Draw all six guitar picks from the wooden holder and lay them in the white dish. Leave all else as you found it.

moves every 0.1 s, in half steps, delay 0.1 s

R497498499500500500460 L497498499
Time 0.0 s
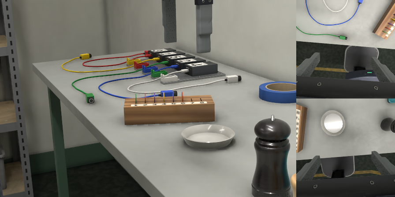C515 R513530450500600500538500408110e456464397 L462514541500600500538500408110e386461523

R499502509500496500460
R499508524500490500460
R498514544500480500500
R500520558500470500500
R500522563500464500460
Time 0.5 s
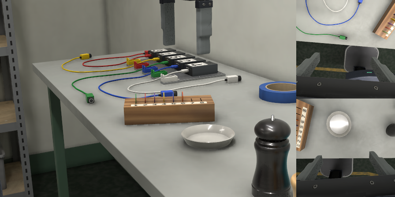C515 R514533458500600500551500414086e460466402 L462514541500600500538500408110e386461523

R499522561502462499460
R499518556502462499460
R500518552501462497460
R499520550499462498467
R499520550500464500500
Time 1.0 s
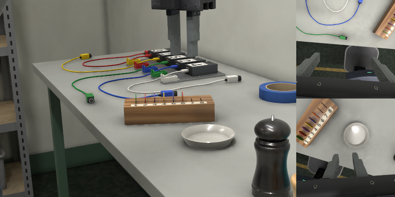C515 R514539474500600499578500438014e466471413 L462514541500600500538500408110e386461523

R499522550502464499500
R500522548502462499500
R501522549500462500500
R499524550500464500500
R500528552500462500500
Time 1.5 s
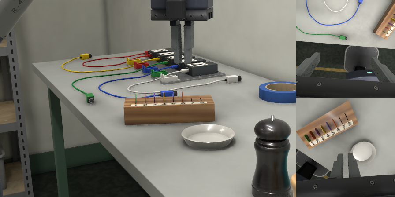C515 R514545488500600500595500469010e471478423 L462514541500600500538500408110e386461523

R500530552502464499500
R500536554502466499500
R500542554500468500500
R499540546500476500500
R499528529
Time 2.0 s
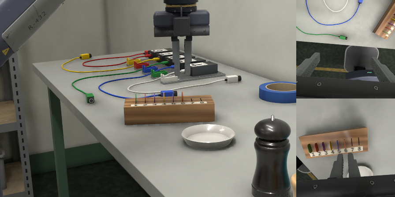C515 R515556503499600499600501499010e475489436 L462514541500600500538500408110e386461523

R498514512
hold
R499500498
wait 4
R498496496
hold
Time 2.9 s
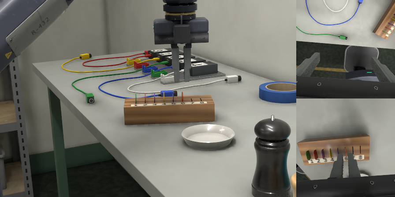C515 R515558505500600500600500500010e475490437 L462514541500600500538500408110e386461523

hold
R498500496
R498512494
R499524492
R500532494
R499534498
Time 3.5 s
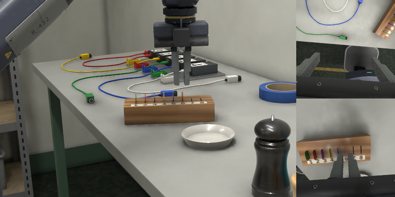C515 R515561504500600500600500500010e476491436 L462514541500600500538500408110e386461523

R497526499
R497514499502498499500
R499506498
R499500498500500500500
hold
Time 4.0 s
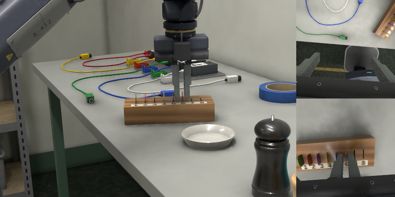C515 R515566504500600500600500500010e477492437 L462514541500600500538500408110e386461523

R497498499500500500490
hold
hold
hold
R498496496
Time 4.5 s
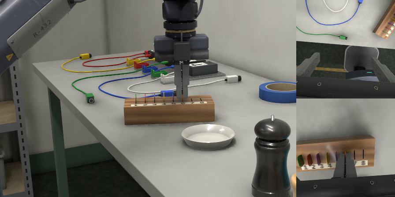C515 R514566504500600500600500500001e477492437 L462514541500600500538500408110e386461523

R498486496
R500470494
R504456477501500502500
R512452454500500506500
R519472430499500513500
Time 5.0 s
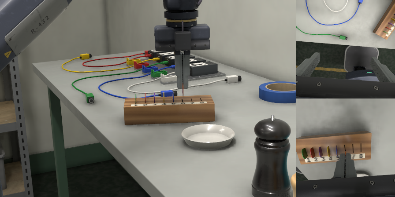C515 R516558499498600500600502500000e476488432 L462514541500600500538500408110e386461523

R523498415499500520500
R525510408499500524500
R524512406501500528500
R523514408500500526500
R524518410499500524500
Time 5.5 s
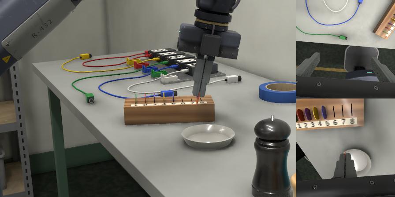C515 R522560475476597500597524500000e484490418 L462514541500600500538500408110e386461523

R519526425499500520500
R513534443501500513500
R507530469500500506500
R501522487
R498510496
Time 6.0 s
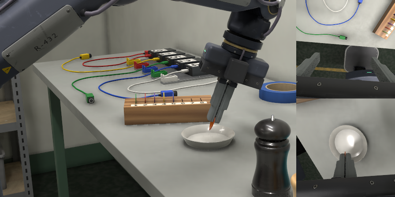C515 R526568462466594501594534500000e489494411 L462514541500600500538500408110e386461523

hold
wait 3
R498498501
hold
hold
hold
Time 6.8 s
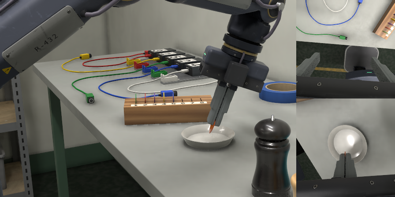C515 R526568462466594500594534500000e489494412 L462514541500600500538500408110e386461523

R500510500
R501520502
R501520502
R500516500500500500510
hold
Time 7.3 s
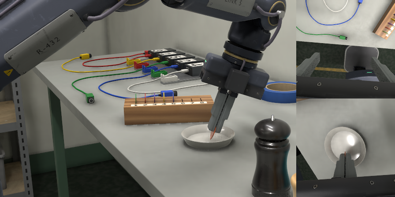C515 R526572463466594500594534500000e490496412 L462514541500600500538500408110e386461523

hold
hold
hold
hold
R498496501
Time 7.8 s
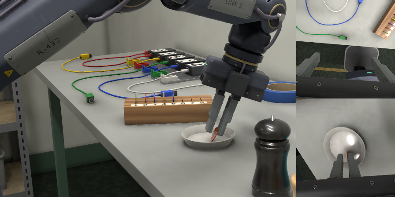C515 R526573463466594500594534500010e490496412 L462514541500600500538500408110e386461523

R500486500
R502470504499500498500
R493454525499500492500
R482448551501500487500
R470458575501500480500
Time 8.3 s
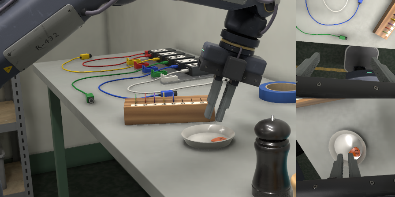C515 R525564469471596500596529500010e487492415 L462514541500600500538500408110e386461523

R462472591501500476500
R455486596500500474500
R454490594500500474500
R454492592501500476500e470494553
R460492581501500480500
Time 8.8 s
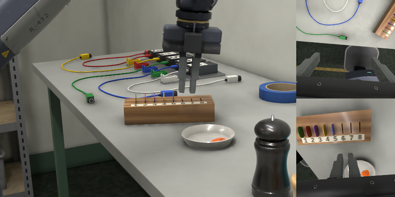C515 R514559494493600500600507500010e477487428 L462514541500600500538500408110e386461523

R471494562501500487500
R481496538501500493500
R492498516
hold
hold
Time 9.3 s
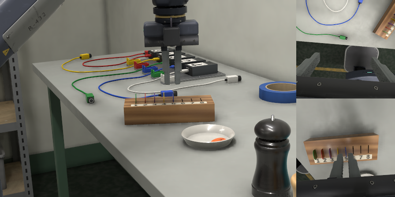C515 R510559504500600500600500500010e474487435 L462514541500600500538500408110e386461523

hold
hold
hold
R498498496
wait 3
R498508496
R498518496
R501526497
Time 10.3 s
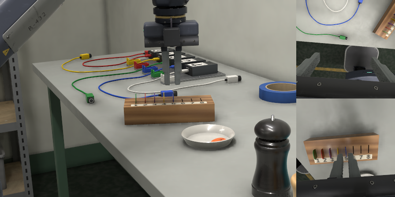C515 R509560504500600500600500500010e474488435 L462514541500600500538500408110e386461523

R499530498
R499526498
R499516498
R499506498
hold
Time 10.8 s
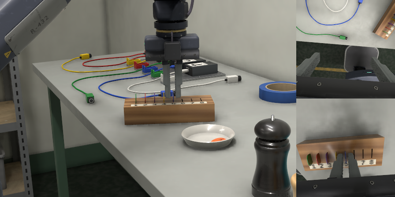C515 R510567504500600500600500500010e475489435 L462514541500600500538500408110e386461523

hold
R499498498500500500490
hold
hold
hold
R499490498
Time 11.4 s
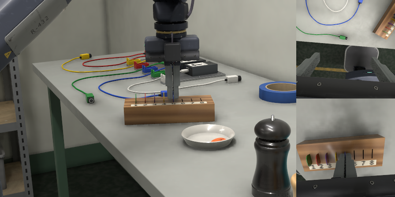C515 R510567504500600500600500500001e475489436 L462514541500600500538500408110e386461523

R499474498
R506458482501500502500
R517452456500500506500
R530468431500500515500
R539492417499500524500
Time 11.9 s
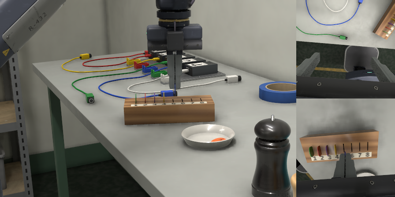C515 R512558498496600500600504500000e477487429 L462514541500600500538500408110e386461523

R543512409499500529500
R545518404499500530500
R541522414501500528500
R531530429500500522500
R520534449500500515500
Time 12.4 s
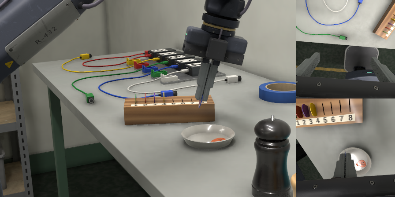C515 R525564473469595500595531500000e488495418 L462514541500600500538500408110e386461523

R511530474
R503522490
hold
hold
R499498498
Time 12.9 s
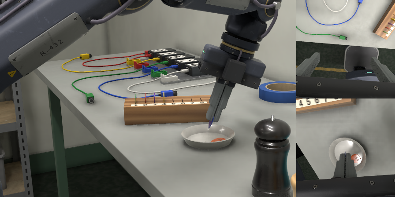C515 R526568469466594500594534500000e489497417 L462514541500600500538500408110e386461523

hold
R499504498
R500514500
R500520500
R497516499
R497510499500500500510
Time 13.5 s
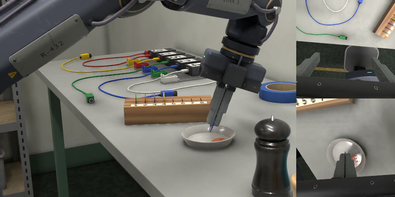C515 R526572469466594500594534500000e490499417 L462514541500600500538500408110e386461523

hold
hold
hold
hold
hold
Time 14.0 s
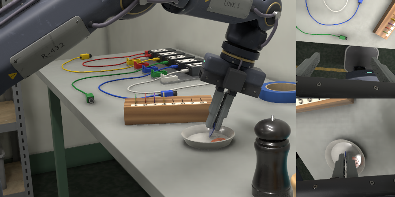C515 R526572469466594500594534500010e490499417 L462514541500600500538500408110e386461523

R499492498
R502480499
R496464510501500497500
R484450530501500491500
R469450551499500483500
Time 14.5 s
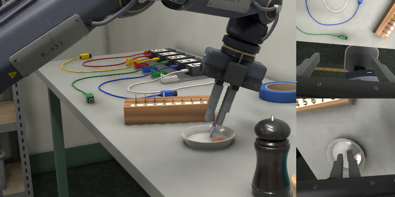C515 R526567471468595500595532500010e488496418 L462514541500600500538500408110e386461523

R453464571499500477500
R445478581500500474500
R442486584500500474500
R445490581500500474500
R445492577502500478500
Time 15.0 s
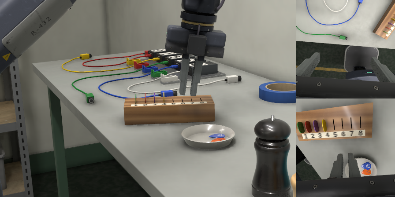C515 R513560492489599500599511500010e477486428 L462514541500600500538500408110e386461523

R457492559502500484500
R469494541501500491500
R482498520500500496500
hold
hold
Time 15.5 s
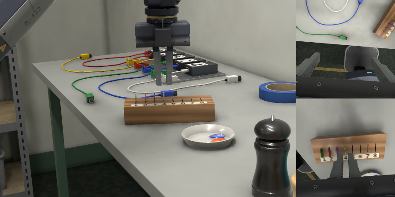C515 R505559504500600500600500500010e472484434 L462514541500600500538500408110e386461523

R499498498500500500500
hold
hold
R499506498
R499516498
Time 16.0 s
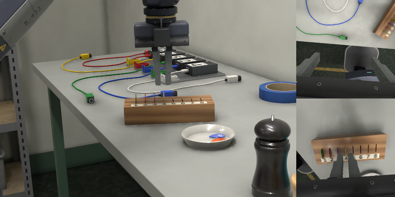C515 R505559504500600500600500500010e472485434 L462514541500600500538500408110e386461523

R499526498
R499532498
R498526496
R499516498
hold
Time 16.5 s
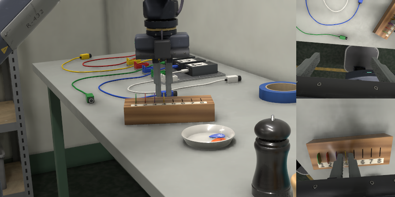C515 R505566504500600500600500500010e473487435 L462514541500600500538500408110e386461523

hold
R499498498500500500490
hold
hold
hold
hold
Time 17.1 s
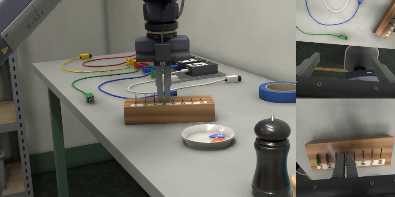C515 R505567504500600500600500500001e473487435 L462514541500600500538500408110e386461523

hold
R498496496
R498484496
R500470494
R508456477501500502500
R518452454500500506500
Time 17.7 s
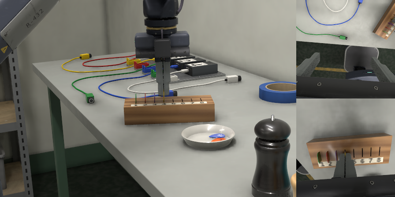C515 R505562503500600500600500500000e472485433 L462514541500600500538500408110e386461523

R530472430500500515500
R537498416500500522500
R540510408501500523500
R538512409500500526500e543522446
R536514409500500526500
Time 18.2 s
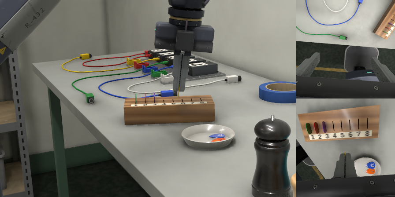C515 R514559483484599500599516500000e480485419 L462514541500600500538500408110e386461523

R538520413499500524500 L499500498
R531524429499500518500
R524532443499500513500
R512530465
R505524485
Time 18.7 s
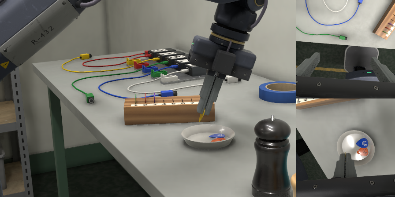C515 R522566464466594500594534500000e488492411 L462515541500600500538500408110e386461523

hold
R497502499
hold
hold
hold
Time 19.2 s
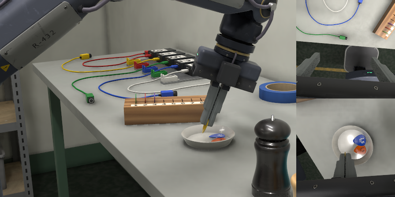C515 R523568463466594500594534500000e488492410 L462515541500600500538500408110e386461523

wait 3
R500498500
hold
hold
R497500499
R497506499
R497516499
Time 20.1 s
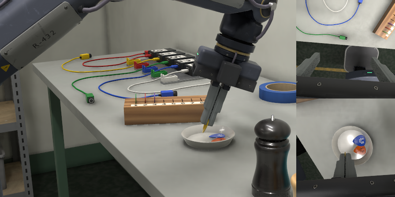C515 R523569463466594500594534500000e488493411 L462515541500600500538500408110e386461523

R497520499
R499518498
R499510498500500500510
R497504499
hold
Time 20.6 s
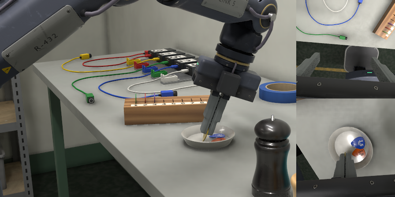C515 R523573463466594500594534500000e489494411 L462515541500600500538500408110e386461523

hold
R499498498
hold
R499492498
R502482499
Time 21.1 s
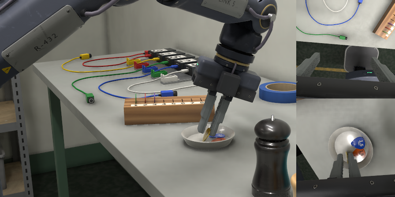C515 R523572463466594500594534500010e489494411 L462515541500600500538500408110e386461523

R499468509501500497500
R491452525501500493500
R476452547500500489500
R462464565499500483500 L497498499
R453478575501500480500
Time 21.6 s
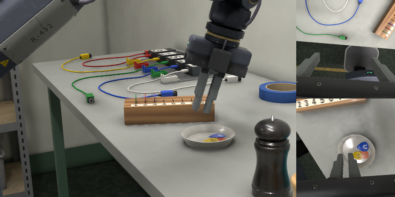C515 R519562473474597500597526500010e484488415 L462515541500600500538500408110e386461523

R449484581500500478500
R449490581500500478500
R450492579502500478500
R452494574501500480500
R453492571501500482500
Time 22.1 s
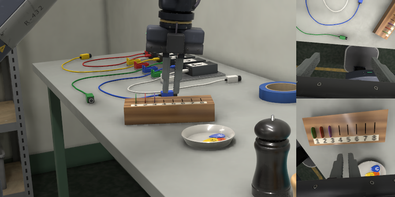C515 R505560495494600500600506500010e474482427 L462514541500600500538500408110e386461523

R464494556502500488500
R474496537501500493500
R486498519
hold
R497498499500500500500
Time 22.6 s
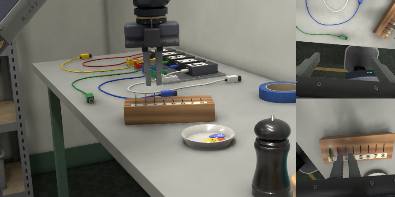C515 R500559504500600500600500500010e470482433 L462515541500600500538500408110e386461523

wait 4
R500500496
hold
hold
hold
R499506498
R499516498
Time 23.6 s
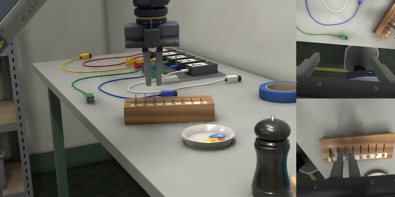C515 R500559504500600500600500500010e470482433 L462514541500600500538500408110e386461523

R499526498
R499530498
R499526498
R499516498
R499506498
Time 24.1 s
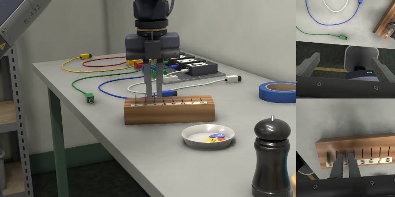C515 R500566504500600500600500500010e472484434 L462515541500600500538500408110e386461523

hold
hold
R499498498500500500490
hold
hold
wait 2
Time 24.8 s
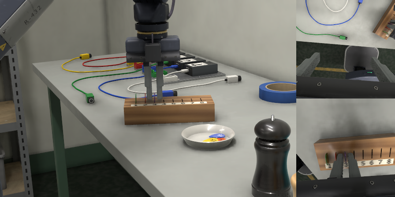C515 R500567504500600500600500500001e472484435 L462514541500600500538500408110e386461523

hold
R499488498
R499472498
R508458482501500502500
R527454454501500508500
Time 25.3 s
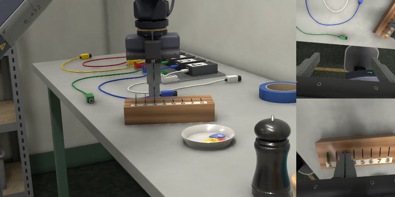C515 R500563504499600500600501500000e471483433 L462515541500600500538500408110e386461523

R545470430500500515500
R555494417499500524500
R557510412501500528500
R559516411501500530500
R554522415501500528500
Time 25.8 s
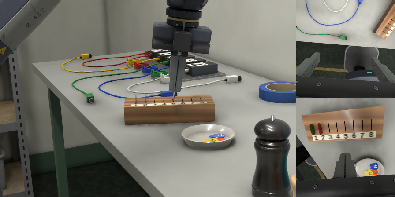C515 R513559484481598500598519500000e481487420 L462515541500600500538500408110e386461523

R549532424498500522500
R533534448499500513500
R516532472499500507500
R504522488
hold
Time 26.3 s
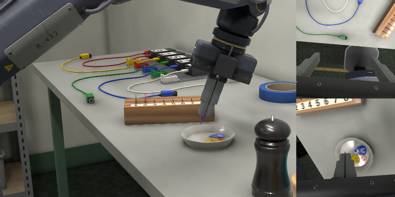C515 R523568469466594500594534500000e488495416 L462514541500600500538500408110e386461523

R499500498
hold
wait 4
R498498501
hold
hold
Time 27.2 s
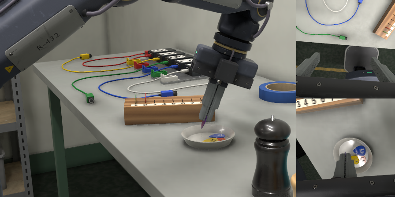C515 R523568470466594500594534500000e488495416 L462514541500600500538500408110e386461523

hold
R499510498
R499520498
R498520496
R497514497500500500510
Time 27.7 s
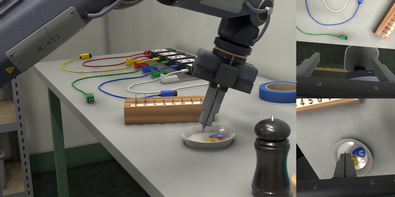C515 R523572469466594500594534500000e489496416 L462514541500600500538500408110e386461523

R497506499
hold
hold
hold
hold
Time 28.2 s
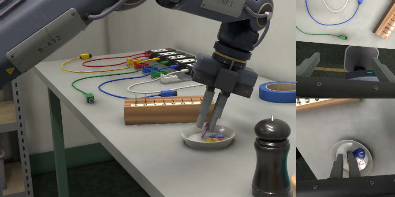C515 R523572469466594500594534500010e489496416 L462514541500600500538500408110e386461523

R499496498
R502486499
R501470502
R485454521501500493500
R466446544501500487500e473466509
R447456565501500480500
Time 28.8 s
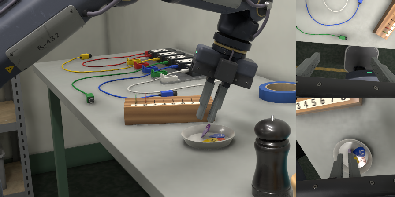C515 R521565473469595500595531500010e485491417 L463514541500600500538500408110e386461523

R435474574499500477500
R429484581500500474500
R430490578500500474500
R430492576501500476500
R436492570501500480500
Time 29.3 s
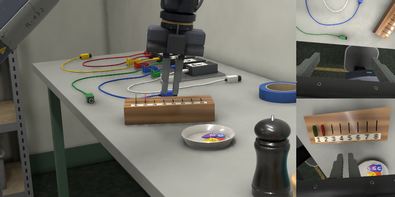C515 R502560496493600500600507500010e473482427 L462514541500600500538500408110e386461523

R453494549501500487500
R471496529501500493500
R486498514
hold
hold
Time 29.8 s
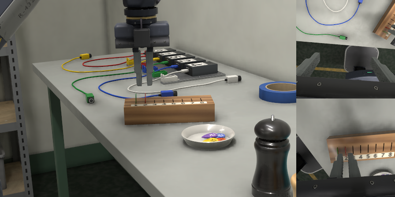C515 R495559504500600500600500500010e469480433 L462515541500600500538500408110e386461523

hold
R497498497
hold
R499506498
R499516498
R498528496
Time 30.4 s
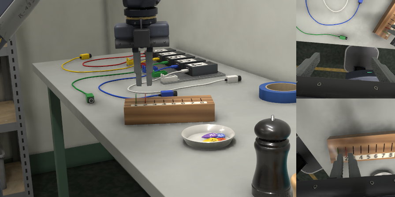C515 R495560504500600500600500500010e469481433 L462514541500600500538500408110e386461523

R498532496
R499526498
R499514498
R499506498
hold
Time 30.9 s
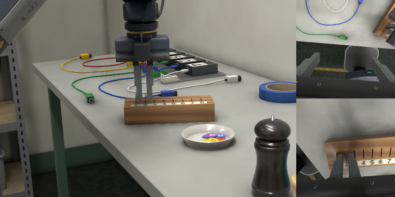C515 R494566504500600500600500500010e470482434 L462515541500600500538500408110e386461523

hold
R499498498500500500490
hold
hold
hold
hold
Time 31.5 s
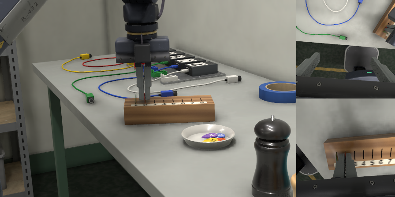C515 R495567504500600500600500500001e470482434 L462515541500600500538500408110e386461523

hold
R498496496
R498482496
R500468494
R512454476501500502500
R528454452501500508500
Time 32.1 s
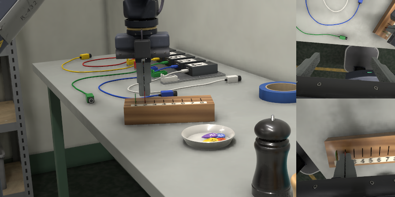C515 R495562503500600500600500500000e469480431 L462515541500600500538500408110e386461523

R541476431500500515500
R550498417499500520500
R551510414499500524500
R552512412500500526500
R551514414499500524500
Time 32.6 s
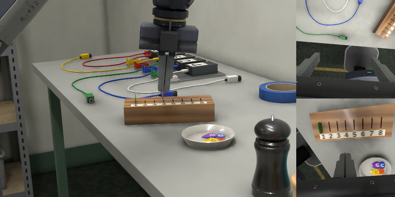C515 R507559483483598500598517500000e478482417 L462515541500600500538500408110e386461523

R550516417500500522500
R544524428499500520500
R533532443499500513500
R519532466
R505524487
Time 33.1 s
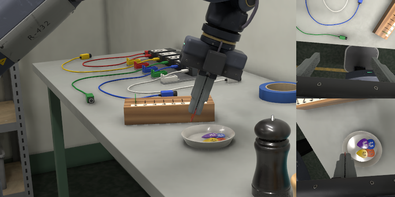C515 R519566464466594500594534500000e486490410 L462514541500600500538500408110e386461523

R500512496500500500500
hold
R499498498
hold
R499502498
R499510498
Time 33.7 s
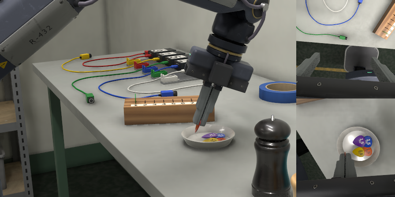C515 R519568464466594500594534500000e486490410 L462514541500600500538500408110e386461523

R497520499
R498520501
R500514500500500500510
R499506498
hold
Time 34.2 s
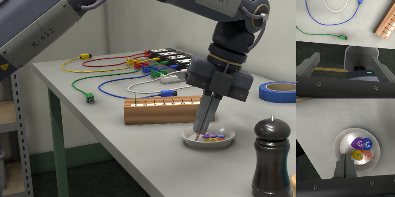C515 R519573464466594500594534500000e487492411 L462514541500600500538500408110e386461523

hold
hold
R500486500
R501472502
R490458517500500496500
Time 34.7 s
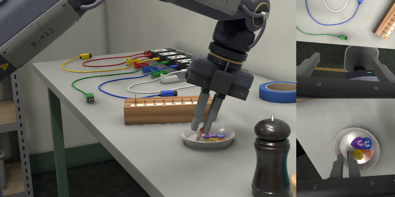C515 R520570464466594500594534500010e487491411 L462514541500600500538500408110e386461523

R477450538500500489500
R459458558500500485500
R445470572499500481500
R438484575500500478500
R436490576500500478500
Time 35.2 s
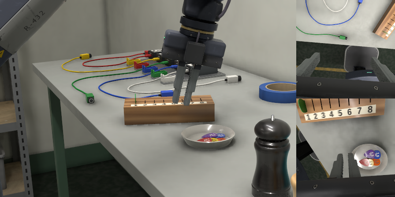C515 R509561480480598500598520500010e478482417 L462514541500600500538500408110e386461523

R436492576500500478500e468484539
R437492578501500480500e468488543
R441492572501500482500
R445494566502498484500
R461496546501500491500
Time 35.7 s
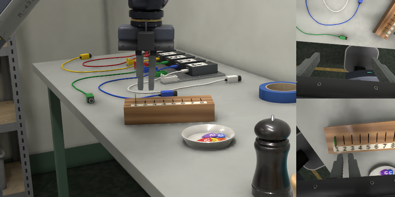C515 R492559500498600500600502500010e469479429 L462514541500600500538500408110e386461523

R478496526500500496500
R489498511
hold
hold
hold
hold
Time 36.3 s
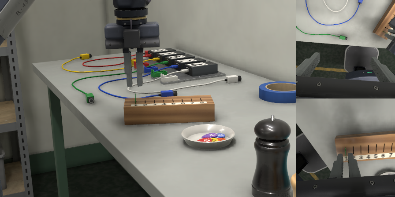C515 R489559504500600500600500500010e467479432 L462515541500600500538500408110e386461523

hold
R500498496
hold
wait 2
R497508499
R497516499
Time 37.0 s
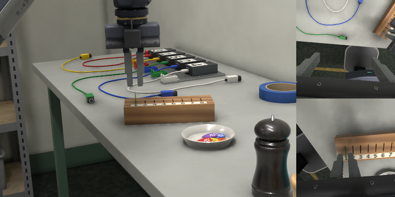C515 R490559504500600500600500500010e467479432 L462514541500600500538500408110e386461523

R498526496
R499530498
R499524498
R499516498
R499508498
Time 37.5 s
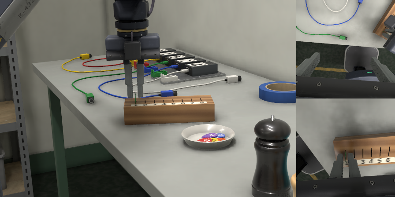C515 R490566504500600500600500500010e468481433 L462515541500600500538500408110e386461523

hold
hold
R499498498500500500490
hold
hold
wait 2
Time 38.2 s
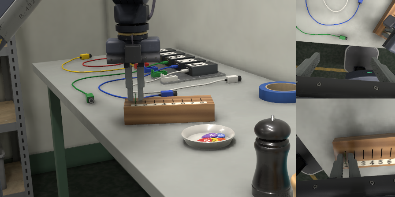C515 R490567504500600500600500500001e468481433 L462515541500600500538500408110e386461523

hold
R498496496
R498482496
R500468496
R516456481501500502500
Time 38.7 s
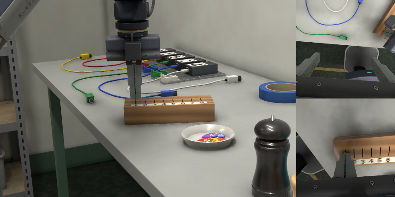C515 R490563503500600500600500500000e468480432 L462515541500600500538500408110e386461523

R533454459500500506500
R549474439502500514500
R559498428500500522500
R564510424499500524500
R563512422499500524500
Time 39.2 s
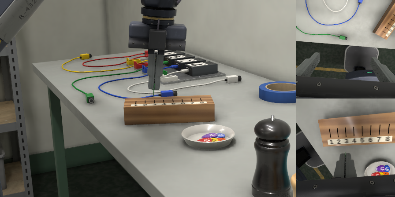C515 R503559488485599500599515500000e475481421 L462515541500600500538500408110e386461523

R560514426499500524500
R559518428501500523500
R553526435501500519500
R542532448499500513500
R522530469
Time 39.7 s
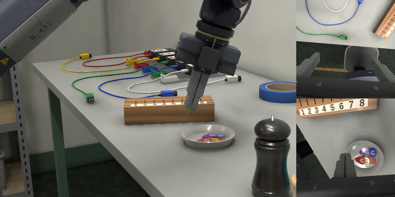C515 R518565470467594500594533500000e486491414 L462514541500600500538500408110e386461523

R509524485
R500512496
hold
hold
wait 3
R498500501
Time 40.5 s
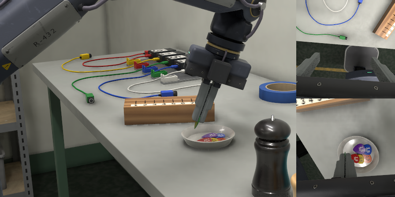C515 R519568468466594500594534500000e487492414 L462514541500600500538500408110e386461523

hold
hold
hold
R499508498
R499518498
R499520498
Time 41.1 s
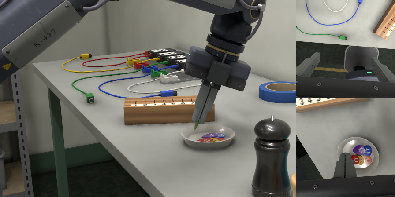C515 R519570469466594500594534500000e487493414 L462514541500600500538500408110e386461523

R499514498500500500510
hold
hold
hold
hold
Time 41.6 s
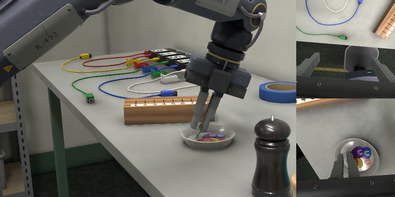C515 R520572469466594500594534500010e488494414 L462514541500600500538500408110e386461523

hold
hold
R500488500
R502472499500500500540
R508448499501500491540
R512428497501500480540
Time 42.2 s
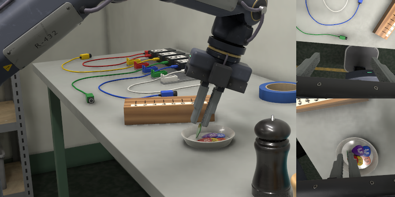C515 R521567469468595500595532500010e486491414 L463515541500600500538500408110e386461523

R512418497501500470540
R511420500500500468540
R511424500501500470540
R510432498500500474540
R508448499501500480540
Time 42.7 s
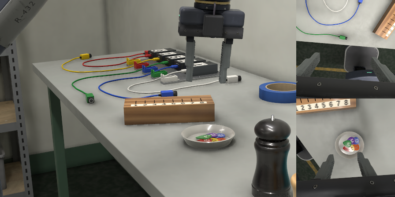C515 R524546469495600500600505500050e475478410 L462514541500600500538500408110e386461523

R504468498500500489540
R501486497498500496540
R499494498500500500533
hold
hold
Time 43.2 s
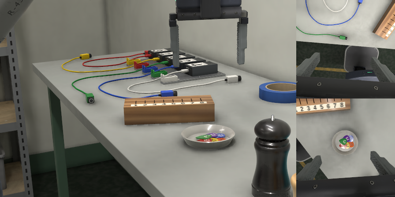C515 R525542469500600500600500500110e473476410 L462514541500600500538500408110e386461523

hold
hold
hold
hold
hold
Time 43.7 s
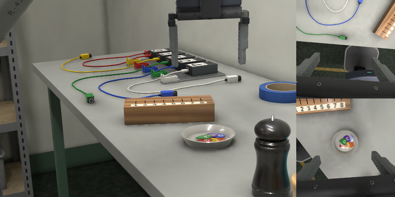C515 R525542469500600500600500500110e473476410 L462514541500600500538500408110e386461523

hold
hold
hold
hold
hold
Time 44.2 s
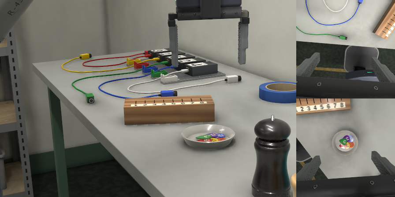C515 R525542469500600500600500500110e473476410 L462514541500600500538500408110e386461523

done
